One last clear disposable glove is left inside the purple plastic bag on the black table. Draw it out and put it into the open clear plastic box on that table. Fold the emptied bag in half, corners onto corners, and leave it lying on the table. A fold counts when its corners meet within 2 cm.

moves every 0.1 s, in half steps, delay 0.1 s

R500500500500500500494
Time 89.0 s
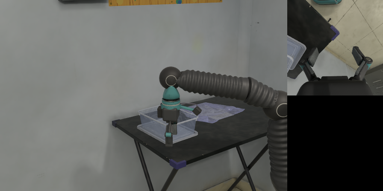C516 R520616504500600500476500403096e613585500

R520498520
R551496553500500500487
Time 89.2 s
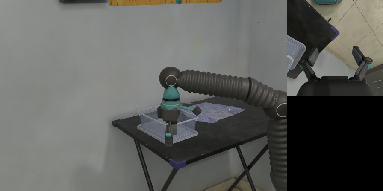C516 R521616505500600500476500403096e613585500

R572492574
R576492578500502500486
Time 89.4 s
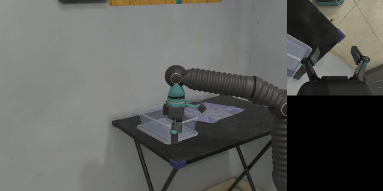C516 R528616512500600500476500403084e618584501

R578492576
R578492576502500500493
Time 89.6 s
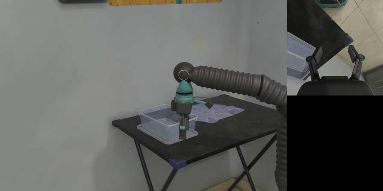C516 R536615520500600499476499403076e625584500

R576492578
R576494580502502498493
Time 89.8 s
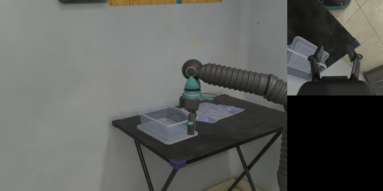C516 R544614528499600500476499403070e631584499

R574496580
R572498582502500498494
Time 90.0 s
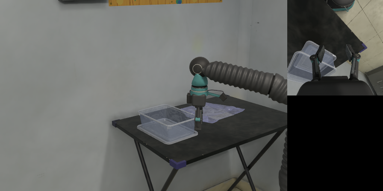C516 R552613537499600499475499403063e635584497

R568502584
R566504586502502500496
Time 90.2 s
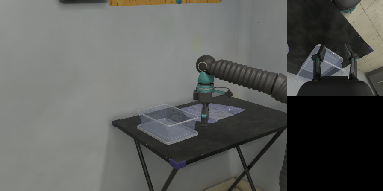C516 R560613546500600499475499403058e636584494

R564506586
R562510588502502498496
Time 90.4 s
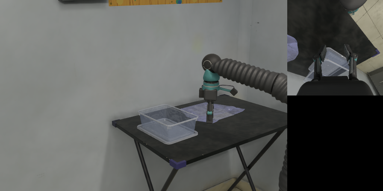C516 R567614555499600499474499403054e636584493

R560514591
R558514593502500498496
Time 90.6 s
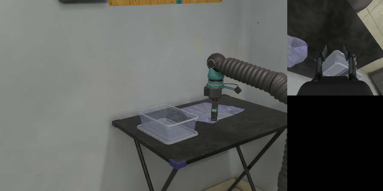C516 R574615564499600499474499403050e634584493

R556516595
R554518597502502498495
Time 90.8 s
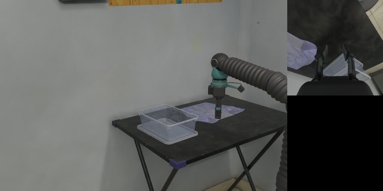C516 R580617574499600499474499403045e631584495

R552520595
R552520595502502498496
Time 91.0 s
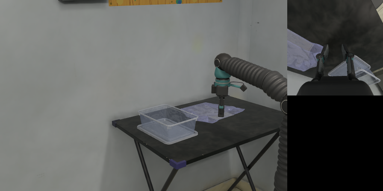C516 R586619584499600499473499404040e628584499

R552520597
R552520597502502498496
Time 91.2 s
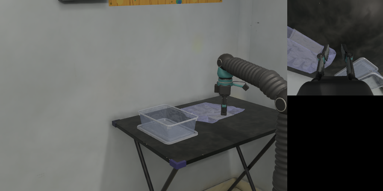C516 R592621594499600499473499404036e626584505

R554522595
R554522595500500500496
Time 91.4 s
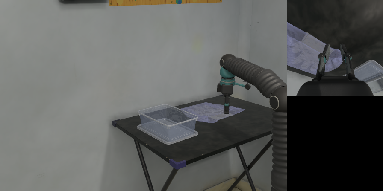C516 R597623604500600499472499404032e624585512

R552520597500500500500
R552520597502502498500
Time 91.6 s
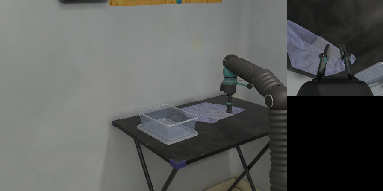C516 R603625614499600499472498404028e623586520

R540516571
R519508534
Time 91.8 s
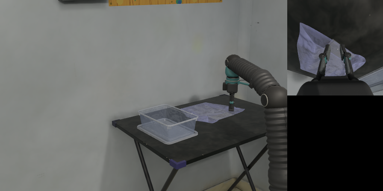C516 R609627624500600499471499404028e623588529

hold
hold
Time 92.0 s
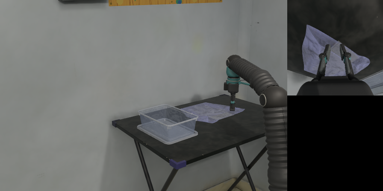C516 R610627626500600499471499404028e623589533

hold
hold
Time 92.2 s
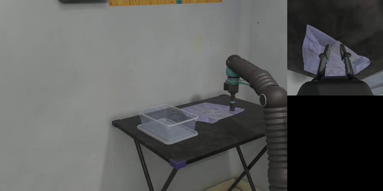C516 R610627626500600499471500404028e623589533

R500518506
R504534512
R504534510
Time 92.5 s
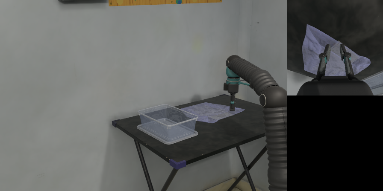C516 R610629626500600500471500404028e623589533

R502524504
hold
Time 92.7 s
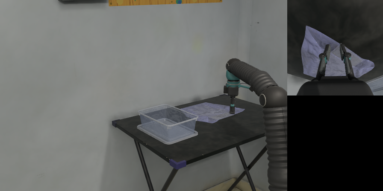C516 R611633628500600500471500404028e623589533

hold
hold
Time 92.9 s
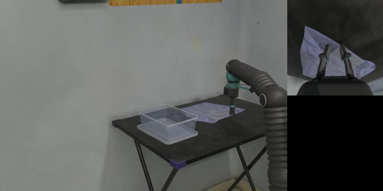C516 R611634628500600500471500404028e623589533

hold
R498506498500500500510
R498506496500500500521
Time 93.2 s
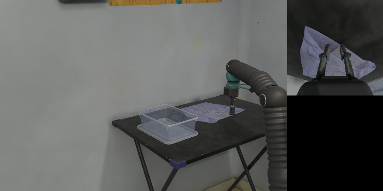C516 R611634628500600500471500404028e623589533

R496506492
R496506488500500500531
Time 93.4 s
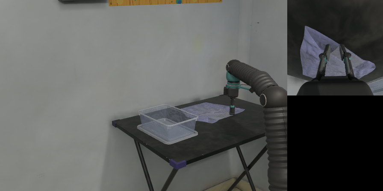C516 R610634627500600500471500404028e623589533

R496508488
R496508488500500500529
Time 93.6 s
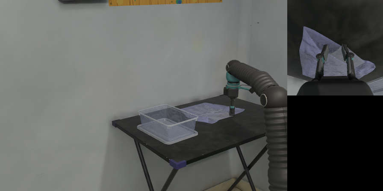C516 R610634626500600500471500404049e623589531

R496506488
R498504488500500500511
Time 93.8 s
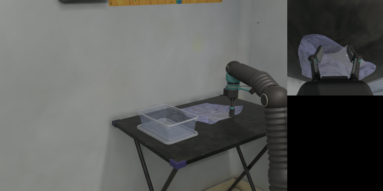C516 R610635624500600500471500404069e623588530

R498506488
R496506488
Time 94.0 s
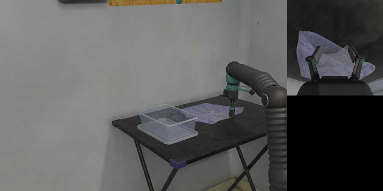C516 R609636623500600500471500404080e623588529

R498504490
R498504494
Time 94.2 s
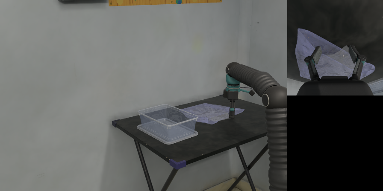C516 R609636622500600500471500404081e623588527

hold
hold
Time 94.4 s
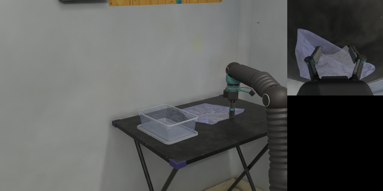C516 R609636622500600500471500404081e624587527

hold
R500506498500500500505
R500510496500500500511
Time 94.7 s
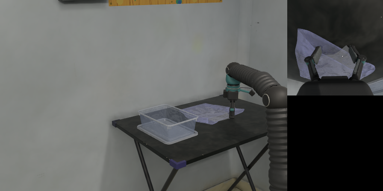C516 R609636622500600500471500404081e623587527

R498512494
R498512492
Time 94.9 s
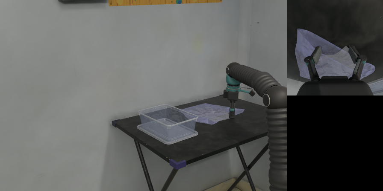C516 R609636621500600501471501404081e624587526

R498512494
hold
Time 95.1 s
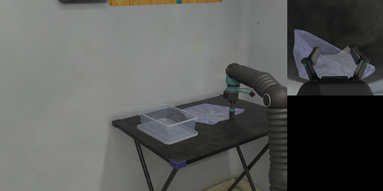C516 R608637620500600501471500404092e624587525

R500504498
hold
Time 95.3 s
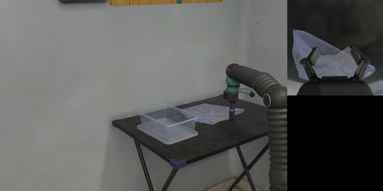C516 R608637620500600501471500404092e624587525

hold
hold
R500484500
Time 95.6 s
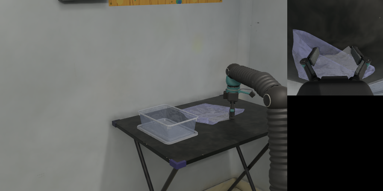C516 R608637620500600501471500404092e624587525

R500466500500500500494
R498462496500506500500
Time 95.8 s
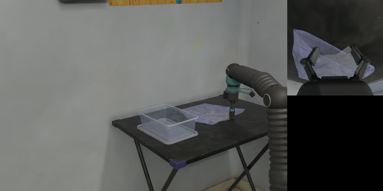C516 R608636620500600500471500404092e624587525

R498472492498514500484
R498484486498522500500
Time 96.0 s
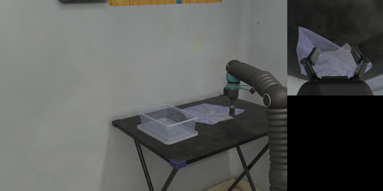C516 R608632620500600500470500405090e624587525

R498494484500530500487
R498498482500532500500
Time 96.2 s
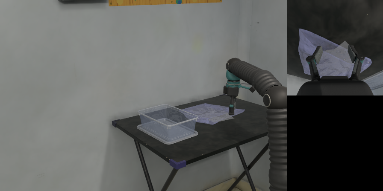C516 R608630618500600500462500407076e624587524

R498500482498532500485
R498500482498532500500
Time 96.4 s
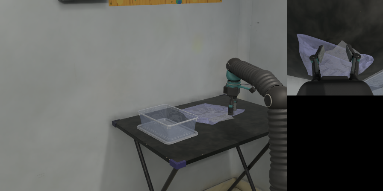C516 R608630616500600500451500413065e624586522

R498500482500534500485
R498500482500534500500
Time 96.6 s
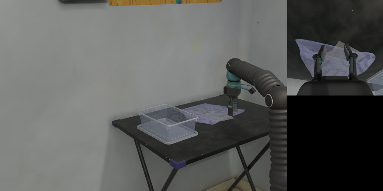C516 R607630614500600499441499419053e624586521

R498502484500532502491
R498510486500526502500
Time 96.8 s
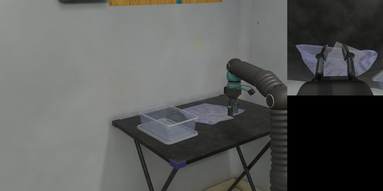C516 R607630612500600499431499428042e624586519

R500518490498518500500
R500520494498510500500
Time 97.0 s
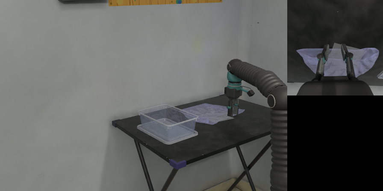C516 R607631611499600500424499435036e625585517

R500518498500502500487
R498510498
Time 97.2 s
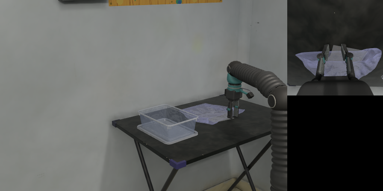C516 R607633610499600499421498439036e625585516

R496504498500500500483
R494504496
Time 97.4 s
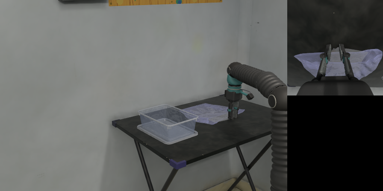C516 R607634610499600499421499438023e625585516

R494504494500500500492
R494504494500500500494
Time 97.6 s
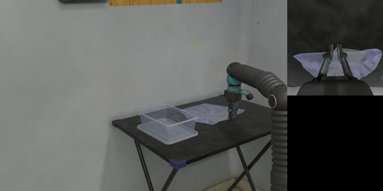C516 R606634610498600499421498439011e625585516

R492504494
R492504494
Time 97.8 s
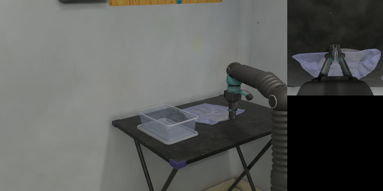C516 R605634609498600499421498439002e625585515

R492504494
hold
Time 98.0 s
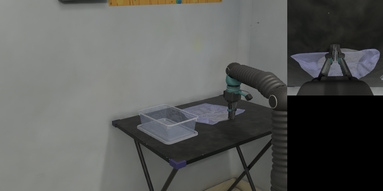C516 R605634608498600500421498439002e625585515

hold
hold
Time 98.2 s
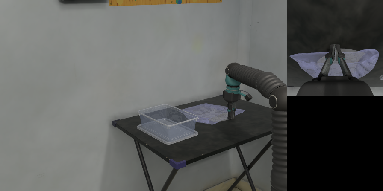C516 R604634608498600500421498439002e625585514

R515490474
R533476447
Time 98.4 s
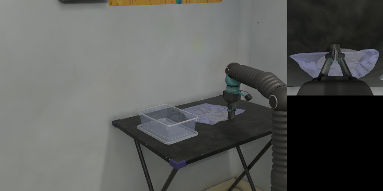C516 R604634608498600500421498439002e625585514

R546468425
R550474417
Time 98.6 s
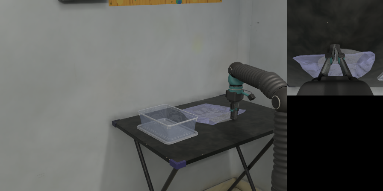C516 R607632602498600499421498439002e626584509

R552472413
R552466417
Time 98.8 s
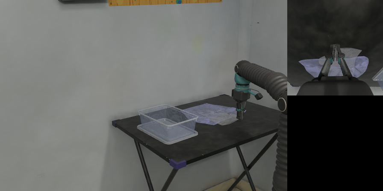C516 R613629593498600500421498439002e628584499

R548452425500504498500
R540440433502508498500
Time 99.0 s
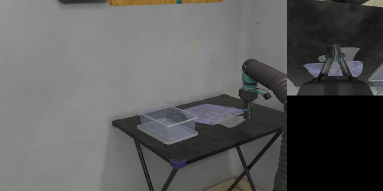C516 R618625584498600500421498439002e629584490

R531426443502510500500
R519418452502512500500
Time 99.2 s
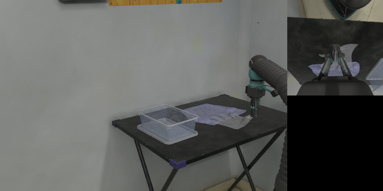C516 R623619577498600501419499441002e629585483

R495420460504510502500
R471426469506506504500
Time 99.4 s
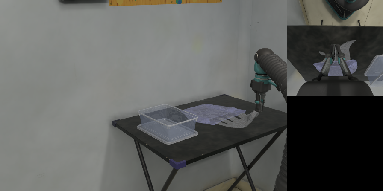C516 R625610572498600502417500445002e628586480

R449436477508500506500
R432444484510496506500
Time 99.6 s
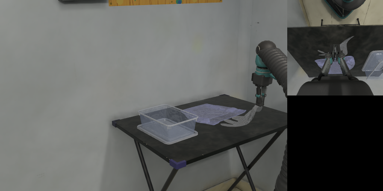C516 R622602568497600505415500447002e629586478

R416448486510496508500
R408450488510496510500
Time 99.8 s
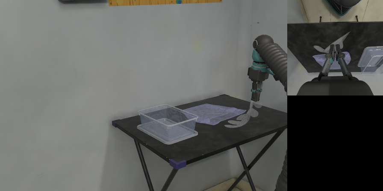C516 R615596566495599509416501446002e631586478

R404454488510496510500
R402458490510494510500
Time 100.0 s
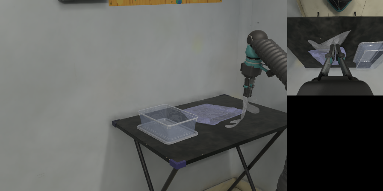C516 R605590564492599513416501445002e634586480

R398464491510494510500
R398472489510496510500
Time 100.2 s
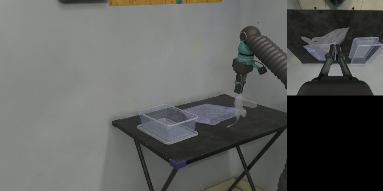C516 R595586563489598517417501444002e636585483

R396480489508496508500
R394484487508496508500
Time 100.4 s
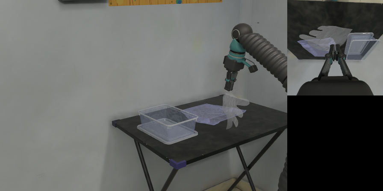C516 R584583562487597520418501442002e636585488

R392492489508496508500
R392496487506496508500
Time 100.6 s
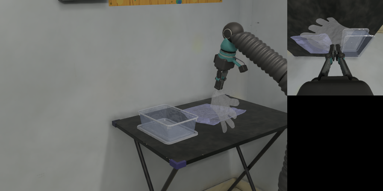C516 R573581561484596523419501441002e635584492

R390500487506494508500
R390500487506494508500
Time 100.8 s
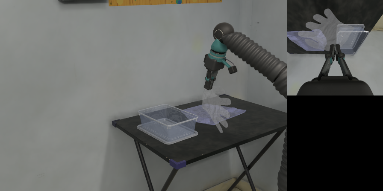C516 R562580559482595526420501440002e632584497

R390500489508496508500
R390502489508496508500
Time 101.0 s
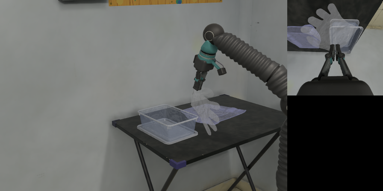C516 R550580558479594528421501439002e627584500

R390500487508496508500
R398500487506496508500
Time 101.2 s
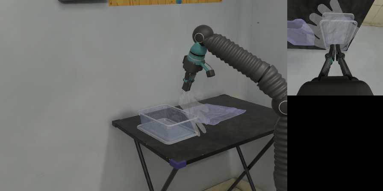C516 R538580556477592530422501438002e620584503

R436502492
R478500499
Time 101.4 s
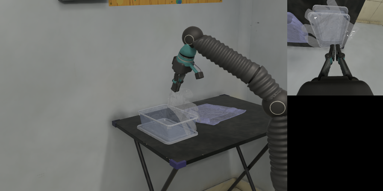C516 R527580555475591532422501437002e613585506

hold
hold
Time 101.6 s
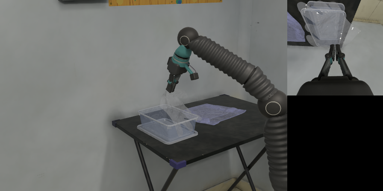C516 R524580555474591533423500437002e611585507

R500502500
hold
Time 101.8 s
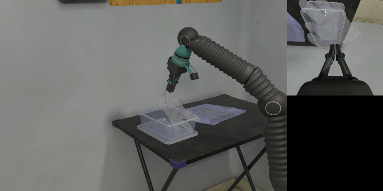C516 R524580555473591533423500437002e611585507

hold
hold
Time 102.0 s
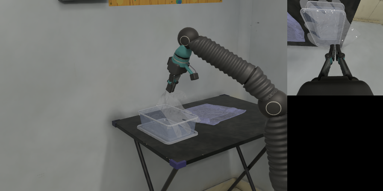C516 R524580555473591533423500437002e611585507

hold
hold
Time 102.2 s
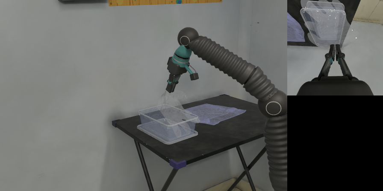C516 R524580555473591533423500437002e611585506

hold
hold
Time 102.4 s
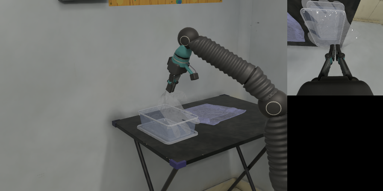C516 R524580555473591533423500437002e611585506

hold
hold
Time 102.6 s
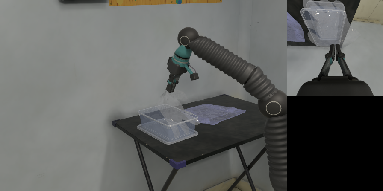C516 R524580555473591533423500437002e611585506

hold
hold
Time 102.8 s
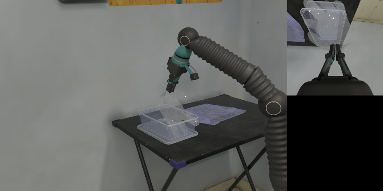C516 R524580555473591533423500437002e611585506

R485486524
R467478547
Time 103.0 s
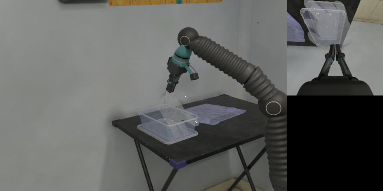C516 R524580555473591533423500437002e611585506

R457492559
R463506555
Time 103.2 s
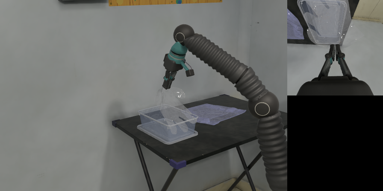C516 R520577561473591532423500437002e604587511

R477510535
R490504512
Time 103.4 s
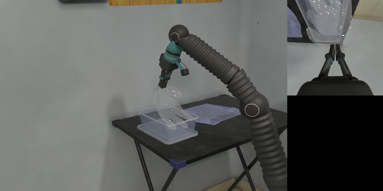C516 R516579567474591532423500437002e597590515

hold
R500500500
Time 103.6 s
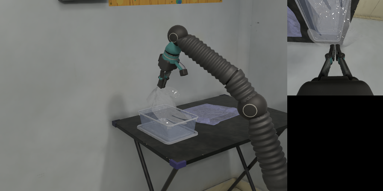C516 R516579567473591532423500437002e596590516

hold
hold
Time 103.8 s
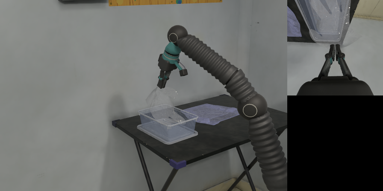C516 R516579567473591532423500437002e596590516

hold
hold
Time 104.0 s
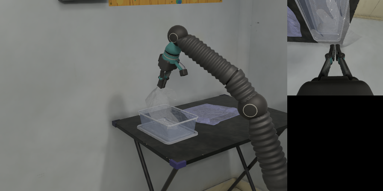C516 R516579567473591532423500437002e596590516

hold
hold
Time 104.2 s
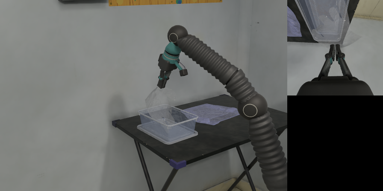C516 R516579567473591533423500437002e596590516

hold
hold
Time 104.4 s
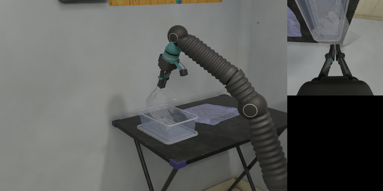C516 R516579567473591533423500437002e596590516

hold
hold
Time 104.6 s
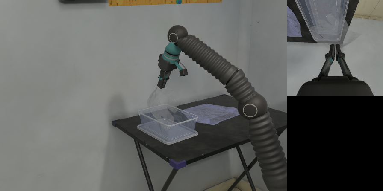C516 R516579567473591533423500437002e596590516

hold
hold
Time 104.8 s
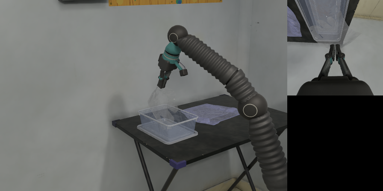C516 R516579567473591533423500437002e596590516

hold
hold
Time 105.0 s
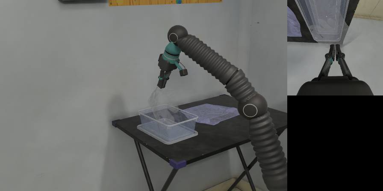C516 R516579567473591533423500437002e596590516

hold
hold
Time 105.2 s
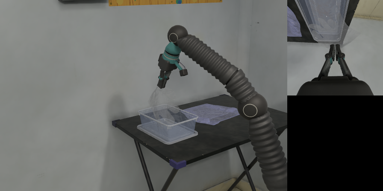C516 R516579567473591533423500437002e596590516

hold
hold
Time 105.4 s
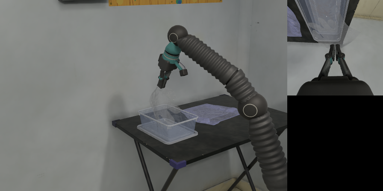C516 R516579567473591533423500437002e596590516

hold
hold
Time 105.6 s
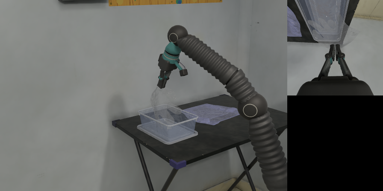C516 R516579567473591533423500437002e596590516

hold
hold
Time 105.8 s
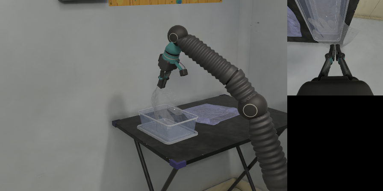C516 R516579567473591533423500437002e596590516

hold
hold
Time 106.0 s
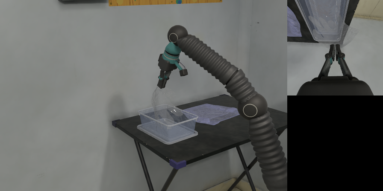C516 R516579567473591533423500437002e596590516

hold
hold
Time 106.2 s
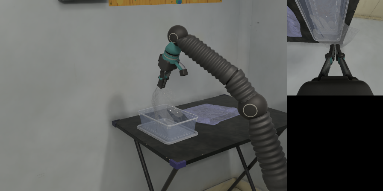C516 R516579567473591533423500437002e596590516

hold
hold
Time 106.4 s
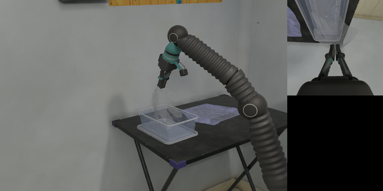C516 R516579567473591533423500437002e596590516

hold
hold
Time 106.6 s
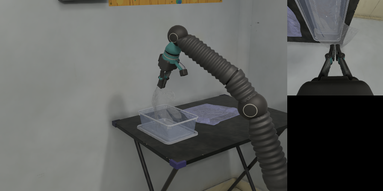C516 R516579567473591533423500437002e596590516

hold
hold
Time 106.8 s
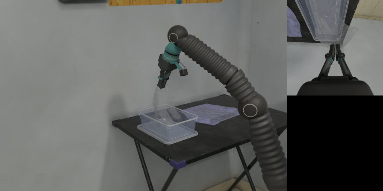C516 R516579567473591533423500437002e596590516

hold
hold
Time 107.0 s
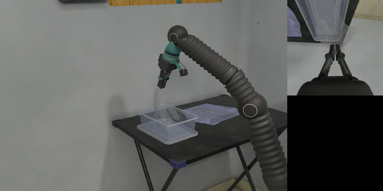C516 R516579567473591533423500437002e596590516

hold
hold
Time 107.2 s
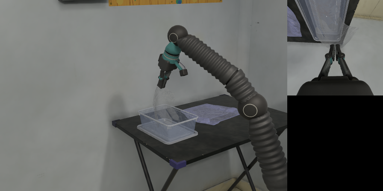C516 R516579567473591533423500437002e596590516

hold
hold
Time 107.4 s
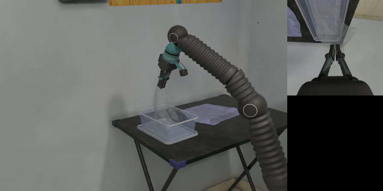C516 R516579567473591533423500437002e596590516

hold
hold
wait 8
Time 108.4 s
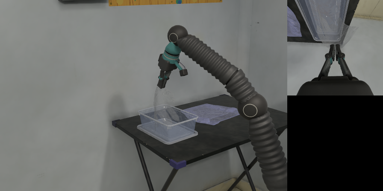C516 R516579567473591533423500437002e596590516

hold
hold
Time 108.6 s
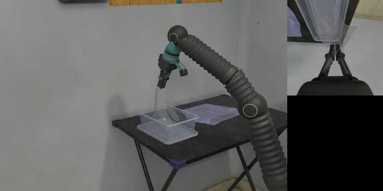C516 R516579567473591533423500437002e596590516

hold
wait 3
R510530504496500496500
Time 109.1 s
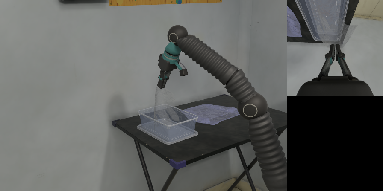C516 R516579567473591533423500437002e596590516

R520562508490500492500
R526574507488500490500
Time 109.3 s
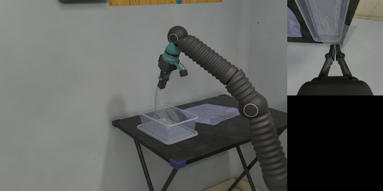C516 R516581567474591531423500437002e598589515

R528574503488500490500
R532570499488500490500
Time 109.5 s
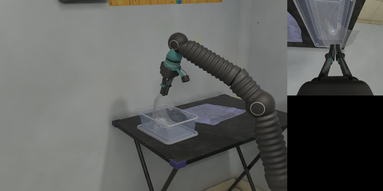C516 R519590568478594527423500437002e603588513

R536570497488500488500
R536570495486500488500
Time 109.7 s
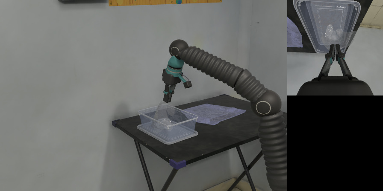C516 R523597568481595523423500437002e608586512

R534570495486500488500
R530572497486500488500
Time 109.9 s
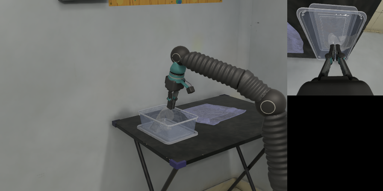C516 R527605568485597518423500437002e611586510

R526572495486500488500
R526574497486500488500
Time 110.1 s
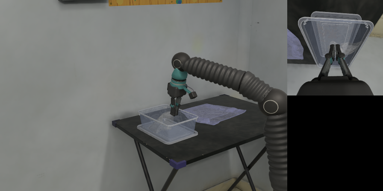C516 R530613567489599513423500437002e613585509

R524568495488500488500
R514542498492500492500
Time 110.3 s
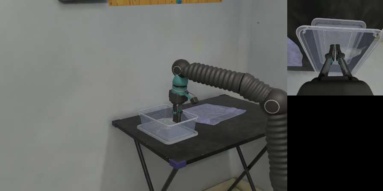C516 R533621567493599508423500437002e614585509

R504514500
hold
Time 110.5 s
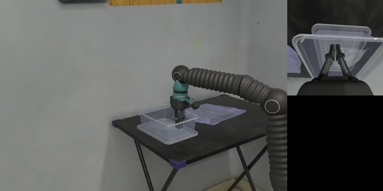C516 R534627567497600504423500437002e614585509

hold
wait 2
R500496500500500500528
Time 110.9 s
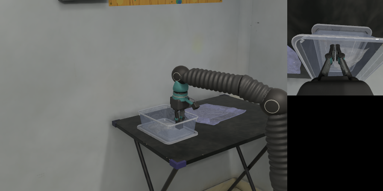C516 R534627567497600504423500437002e614585510

R500492500
R500490500
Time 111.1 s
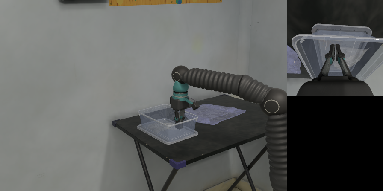C516 R534626567497600504423500437002e614585510

R500492500
R500494500
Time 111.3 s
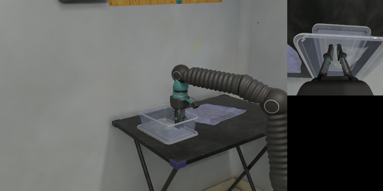C516 R534625567497600504423500437018e614585510

R500498500
hold
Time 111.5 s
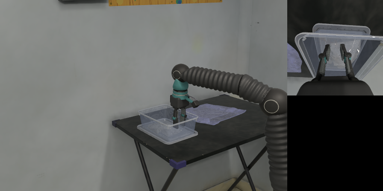C516 R534625567497600504423500437030e614585510

hold
hold
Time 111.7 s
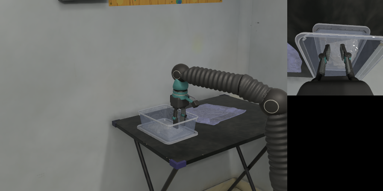C516 R534625567497600504423500437030e614585510

hold
hold
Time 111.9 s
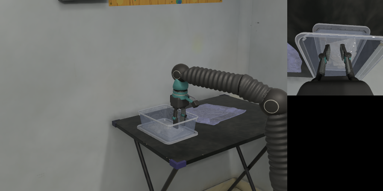C516 R534625567497600504423500437030e614585510

hold
R500458500502498502500
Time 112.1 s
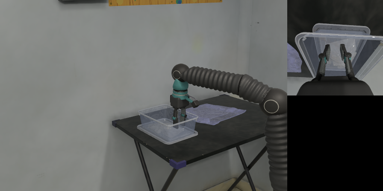C516 R534625567497600504423500437030e614585510

R500418500
R506408506504496504500
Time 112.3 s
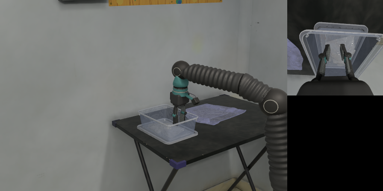C516 R534619567496600505423500436030e613585510

R510424516
R525444535502498502500
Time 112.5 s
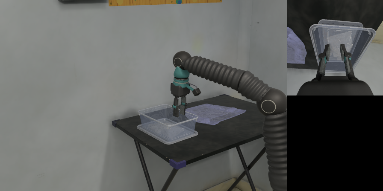C516 R535609568494600506424500435030e612586511

R535468555502500502500
R548486571502500502500
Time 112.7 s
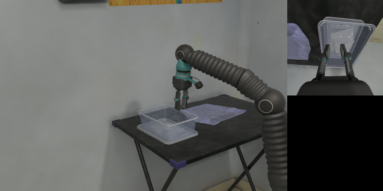C516 R538604572494600507424500435030e611586513

R552498579504500502500
R554504581
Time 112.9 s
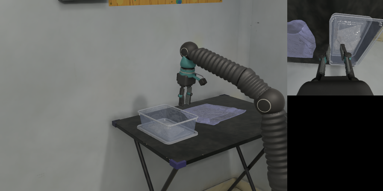C516 R543603580493599507424499435030e611586515

R552508577
R550520575502500500500
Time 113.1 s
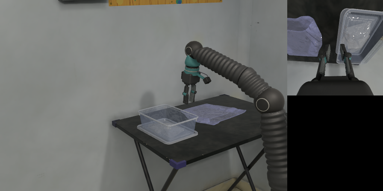C516 R549603589492599508424499435030e612587517

R548534573504500502500
R548546571
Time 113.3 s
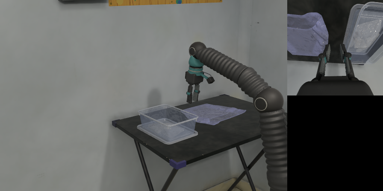C516 R555606597492599509424499435030e612587520

R542552563504500500500
R525536537
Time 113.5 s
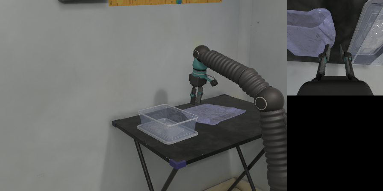C516 R560611604491599509424499435030e613587522

R508512512502500500500
hold
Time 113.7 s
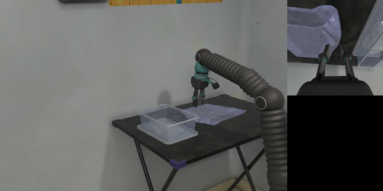C516 R562614607491599510424500434030e614587523

hold
R484514512510500508500
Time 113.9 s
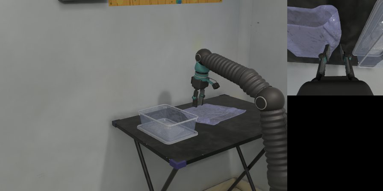C516 R562614607491599510424500434030e614587523

R471528525520500516500
R465534531524500517500
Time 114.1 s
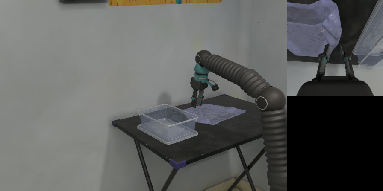C516 R560617609487598515424500434030e615587522

R465534531524500517500
R469538529524500517500
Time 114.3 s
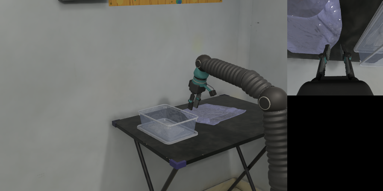C516 R556620613481595524424501434030e616586519

R475540523520500516500
R484542514512500510500
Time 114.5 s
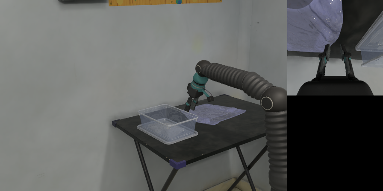C516 R553625616476592532424502435030e617586517

R494542504
R498534500
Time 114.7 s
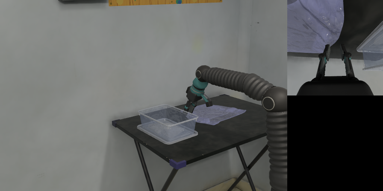C516 R551629617473590535424503435030e618585515

R500522500500500500490
R502510502
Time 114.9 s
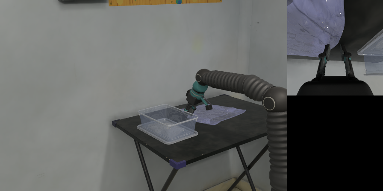C516 R551632617473590535424503435030e618585515

R504504502500500500482
R506502506
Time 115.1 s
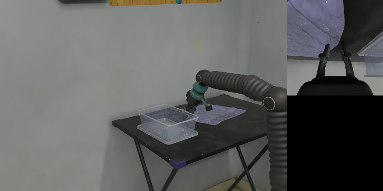C516 R551633617473590535424502435030e618585515

R508502508500500500470
R506504508
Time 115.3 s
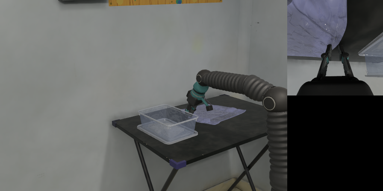C516 R552633617473590535424502435011e618585515

R506502506
R506502506
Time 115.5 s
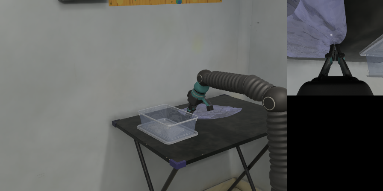C516 R553633618473590535424502435001e618585515

R504504506
hold
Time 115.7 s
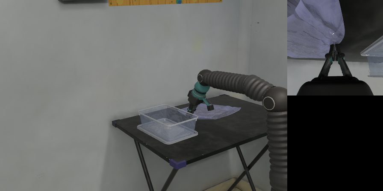C516 R554633619473590535424502435001e618585515

hold
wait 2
R510468510496494504500
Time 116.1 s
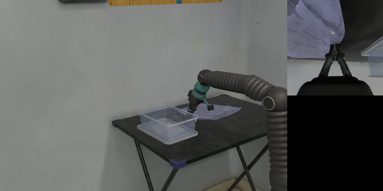C516 R554633619473590535424502435001e618585516

R520434520494490508500
R525416523494486510500
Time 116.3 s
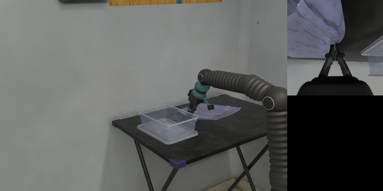C516 R554631620471590534425501433001e618586516

R525420525492486510500
R531426531488492512500
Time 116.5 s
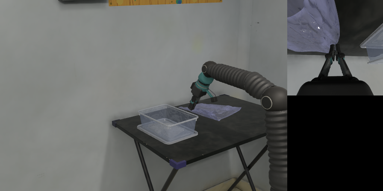C516 R557622622466589530429497430001e618586519

R537432537486498516500
R541436543484500518500
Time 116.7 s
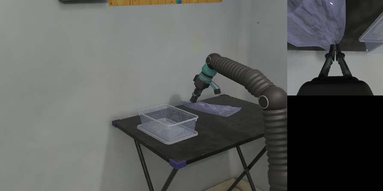C516 R560613625462589525431491428001e618587524

R543440545484500518500
R545452547483500522500
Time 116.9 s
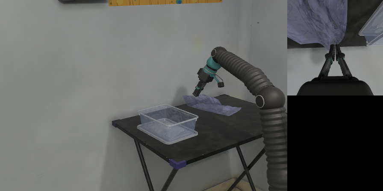C516 R565606630456587520432482429001e618589532

R547464549483500528500
R549476551483500532500
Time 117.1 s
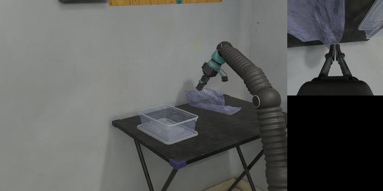C516 R570601635449585515434473430001e618592541

R551484551485498534500
R553498551489496534500
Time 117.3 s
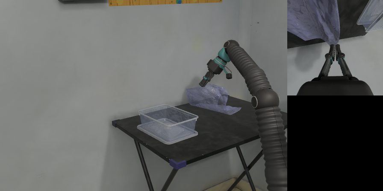C516 R575598640440579510438461432001e621596549

R555510553493494536500
R555520553495494538500
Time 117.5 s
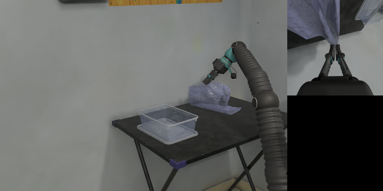C516 R581597645430571506444451433001e625600556

R553532553495492536500
R549544551499492530500
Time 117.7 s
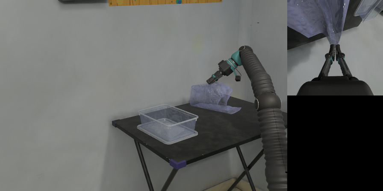C516 R587599651421561503453443433001e630604562

R545554549501492522500
R543560543500492520500
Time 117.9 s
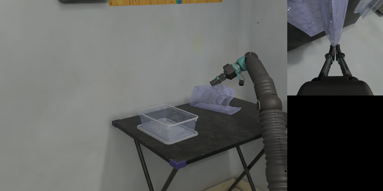C516 R592604657414552500462437432001e634608567

R541560541500492518500
R525536525
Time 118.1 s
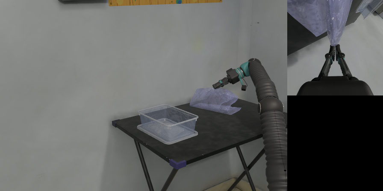C516 R597610661411545497469435431001e637613572

R498502500500500500500
hold
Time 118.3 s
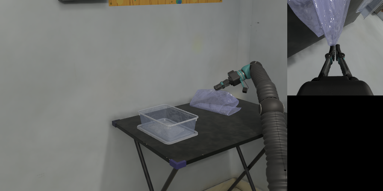C516 R598611662410544497470435431001e637613572

hold
hold
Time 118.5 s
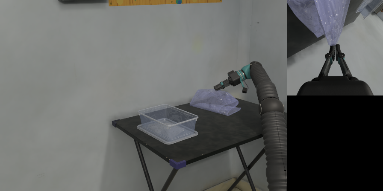C516 R598611662410544497471435430001e638613572

hold
hold
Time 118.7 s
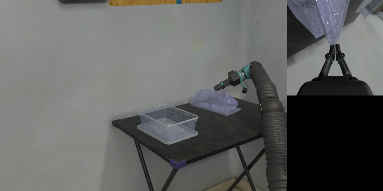C516 R598611662410544497471435430001e637613572

hold
hold
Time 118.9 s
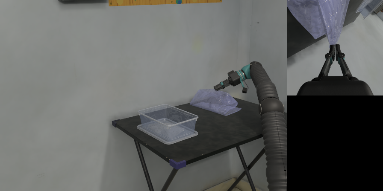C516 R598611662410544497471435430001e637613572

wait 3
R500502500
Re500490498
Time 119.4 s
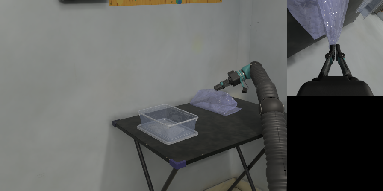C516 R598611662410544497471435430001e637613572

Re500478494
Re498466492
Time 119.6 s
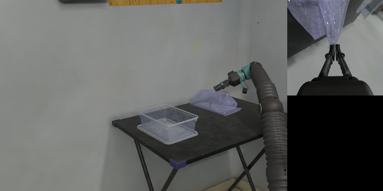C516 R598612662410544497471434430001e638613572

Re498458490
Re498454490
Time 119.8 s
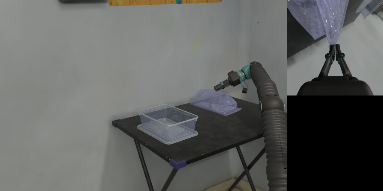C516 R598611662410544497471434430001e637609571

R500500500500500498500e498456492
Re500462494
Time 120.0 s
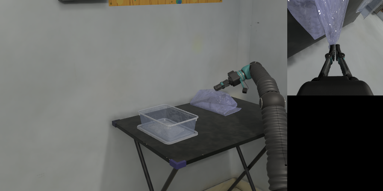C516 R598611662410543497471434430001e637604570

R500500500e500470496
Re500480498
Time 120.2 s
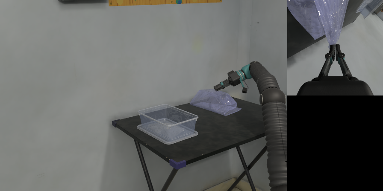C516 R598611662410544497470434431001e637600569

hold
hold
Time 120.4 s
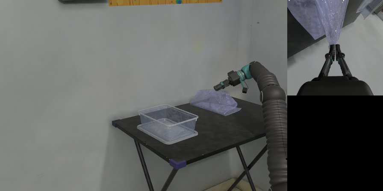C516 R598611662410544497470435431001e637598569

hold
R500498498
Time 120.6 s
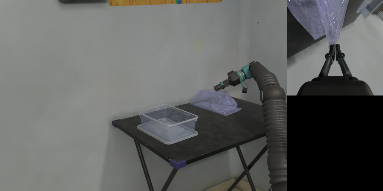C516 R598611662410544497470435431001e637598569

hold
R502500500498500500500
R506504504488504496500
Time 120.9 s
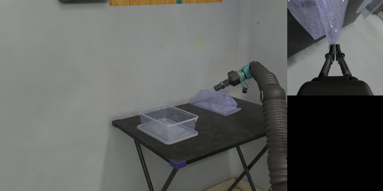C516 R598611662410544497470434431001e637597569

R514508508476508493500
R516512510470512493500
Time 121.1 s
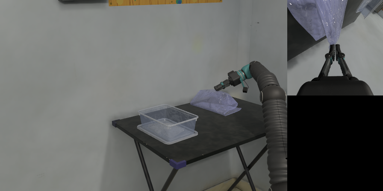C516 R599612662411546496467431435001e637598570

R518514512468512493500
R516514510466512491500
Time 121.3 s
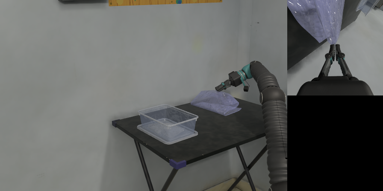C516 R601613664412548495463425446001e638600572

R516518510468510491500
R514524508478508495500
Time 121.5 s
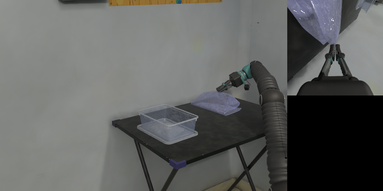C516 R603615665414550492458420457001e639604575

R516530508486508500500
R516534506492506502500
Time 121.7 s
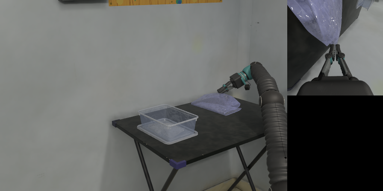C516 R604618666414550491455418464001e639606577

R516538506496506502500
R516542506496506502500
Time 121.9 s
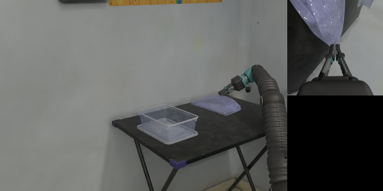C516 R606622666413549491456417467001e640606577

R514540506498504504500
R508528504498502502500
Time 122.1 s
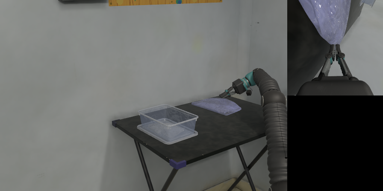C516 R608626667413548493456415469001e641606576

hold
hold
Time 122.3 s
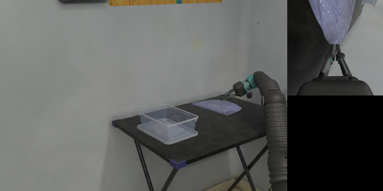C516 R609629667412547493457415470001e642606577

hold
R492484498514494500500
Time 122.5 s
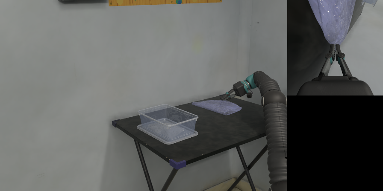C516 R609629667412548493456415470001e642606577

R482468498528488499500
R478462497534486499500
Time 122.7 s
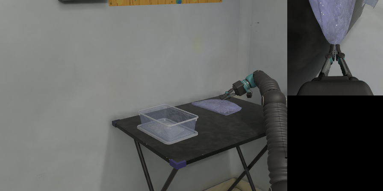C516 R607627667413548494457417463001e642606576

R482472498532486499500
R490490502520490500500
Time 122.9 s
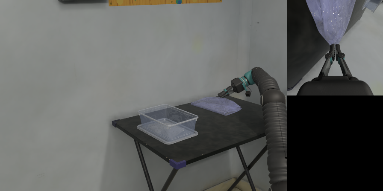C516 R605623667413549495459423451001e640604575

R498512504
R504530506498500500500
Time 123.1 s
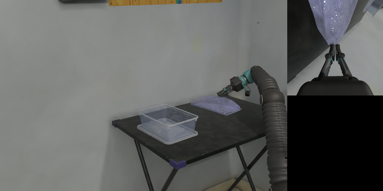C516 R604623667414550495460426445001e640604575

R506534506
R504524504498500498500
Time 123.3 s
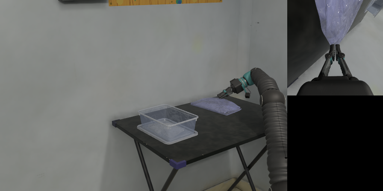C516 R605626668413550495460426446001e640605576

hold
hold
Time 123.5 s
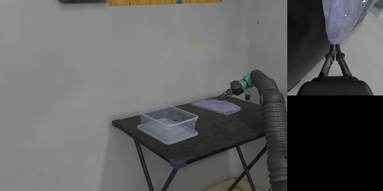C516 R605628668414550495460426446001e640605576

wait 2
R500500504502500500500
R500498508504500500510
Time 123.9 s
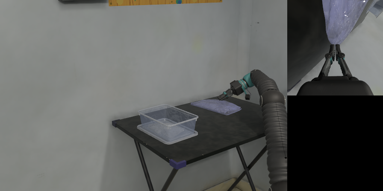C516 R605628668414550495460426446001e640605576

R500498506504498500508
R500496502502498500518
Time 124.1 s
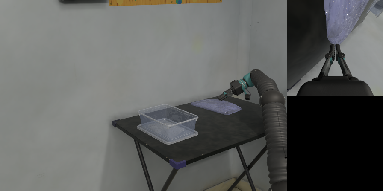C516 R605628669414551495460427445001e640606577

R502496500
R504496500
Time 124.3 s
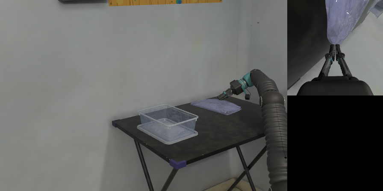C516 R605628669414551495460427444001e640607577

R506496500
R512496500
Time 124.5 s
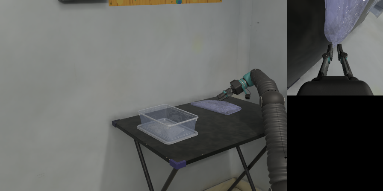C516 R606627670414551495460427444018e640607578

R524492501
R534488501
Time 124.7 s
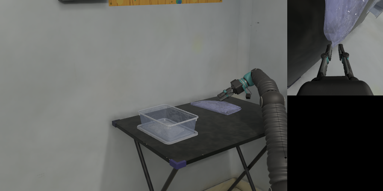C516 R607627669414551495460427444019e641607578

R536484499
R536480493500500498510
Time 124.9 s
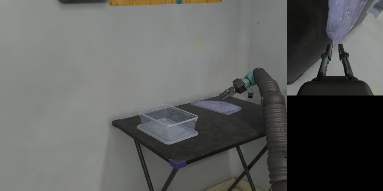C516 R611626670414551495460427444019e643608579

R533474477502498486500
R531468459505496472521
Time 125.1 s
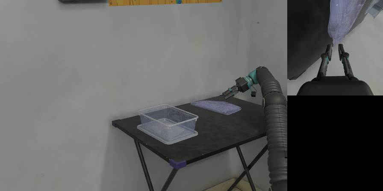C516 R614624669414551495460427444019e644609579

R527466449507494466500
R527466447505492464523
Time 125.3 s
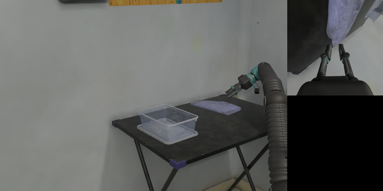C516 R618620665420559495454433443028e644605576

R525466447505492464500
R527464445505494462511
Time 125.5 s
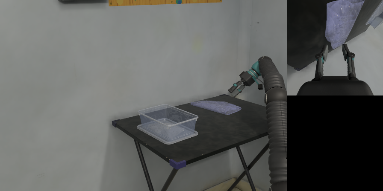C516 R621617659428569494447440440049e643601571

R527464445505494462500
R525468449505494466500
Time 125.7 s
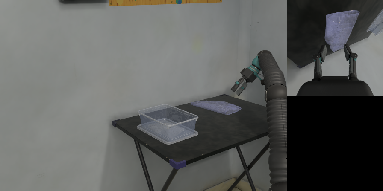C516 R624613654439579494441449438058e641596566

R515480468503496478500
hold
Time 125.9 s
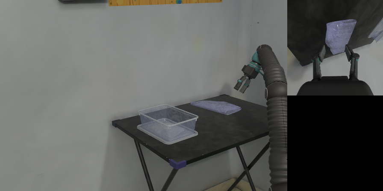C516 R626610648449586495436458435060e639592561

hold
hold
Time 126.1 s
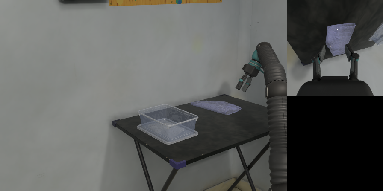C516 R627609646453588495435461435060e639591560

hold
hold
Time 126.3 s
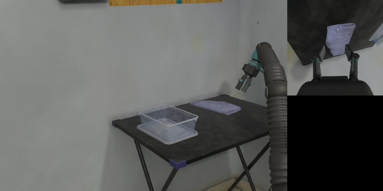C516 R627609647453588495435461435060e638591560

hold
hold
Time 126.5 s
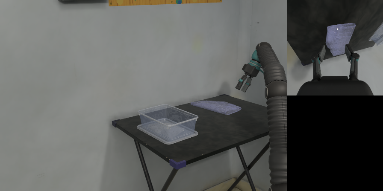C516 R627609647453588495435461435060e638591560

hold
hold
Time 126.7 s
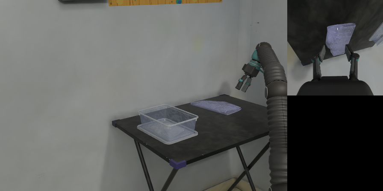C516 R627609647453588495435461435060e638591560

hold
hold
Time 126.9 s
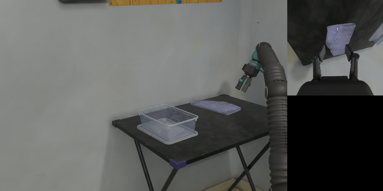C516 R627609647453588495435461435060e638591560

done
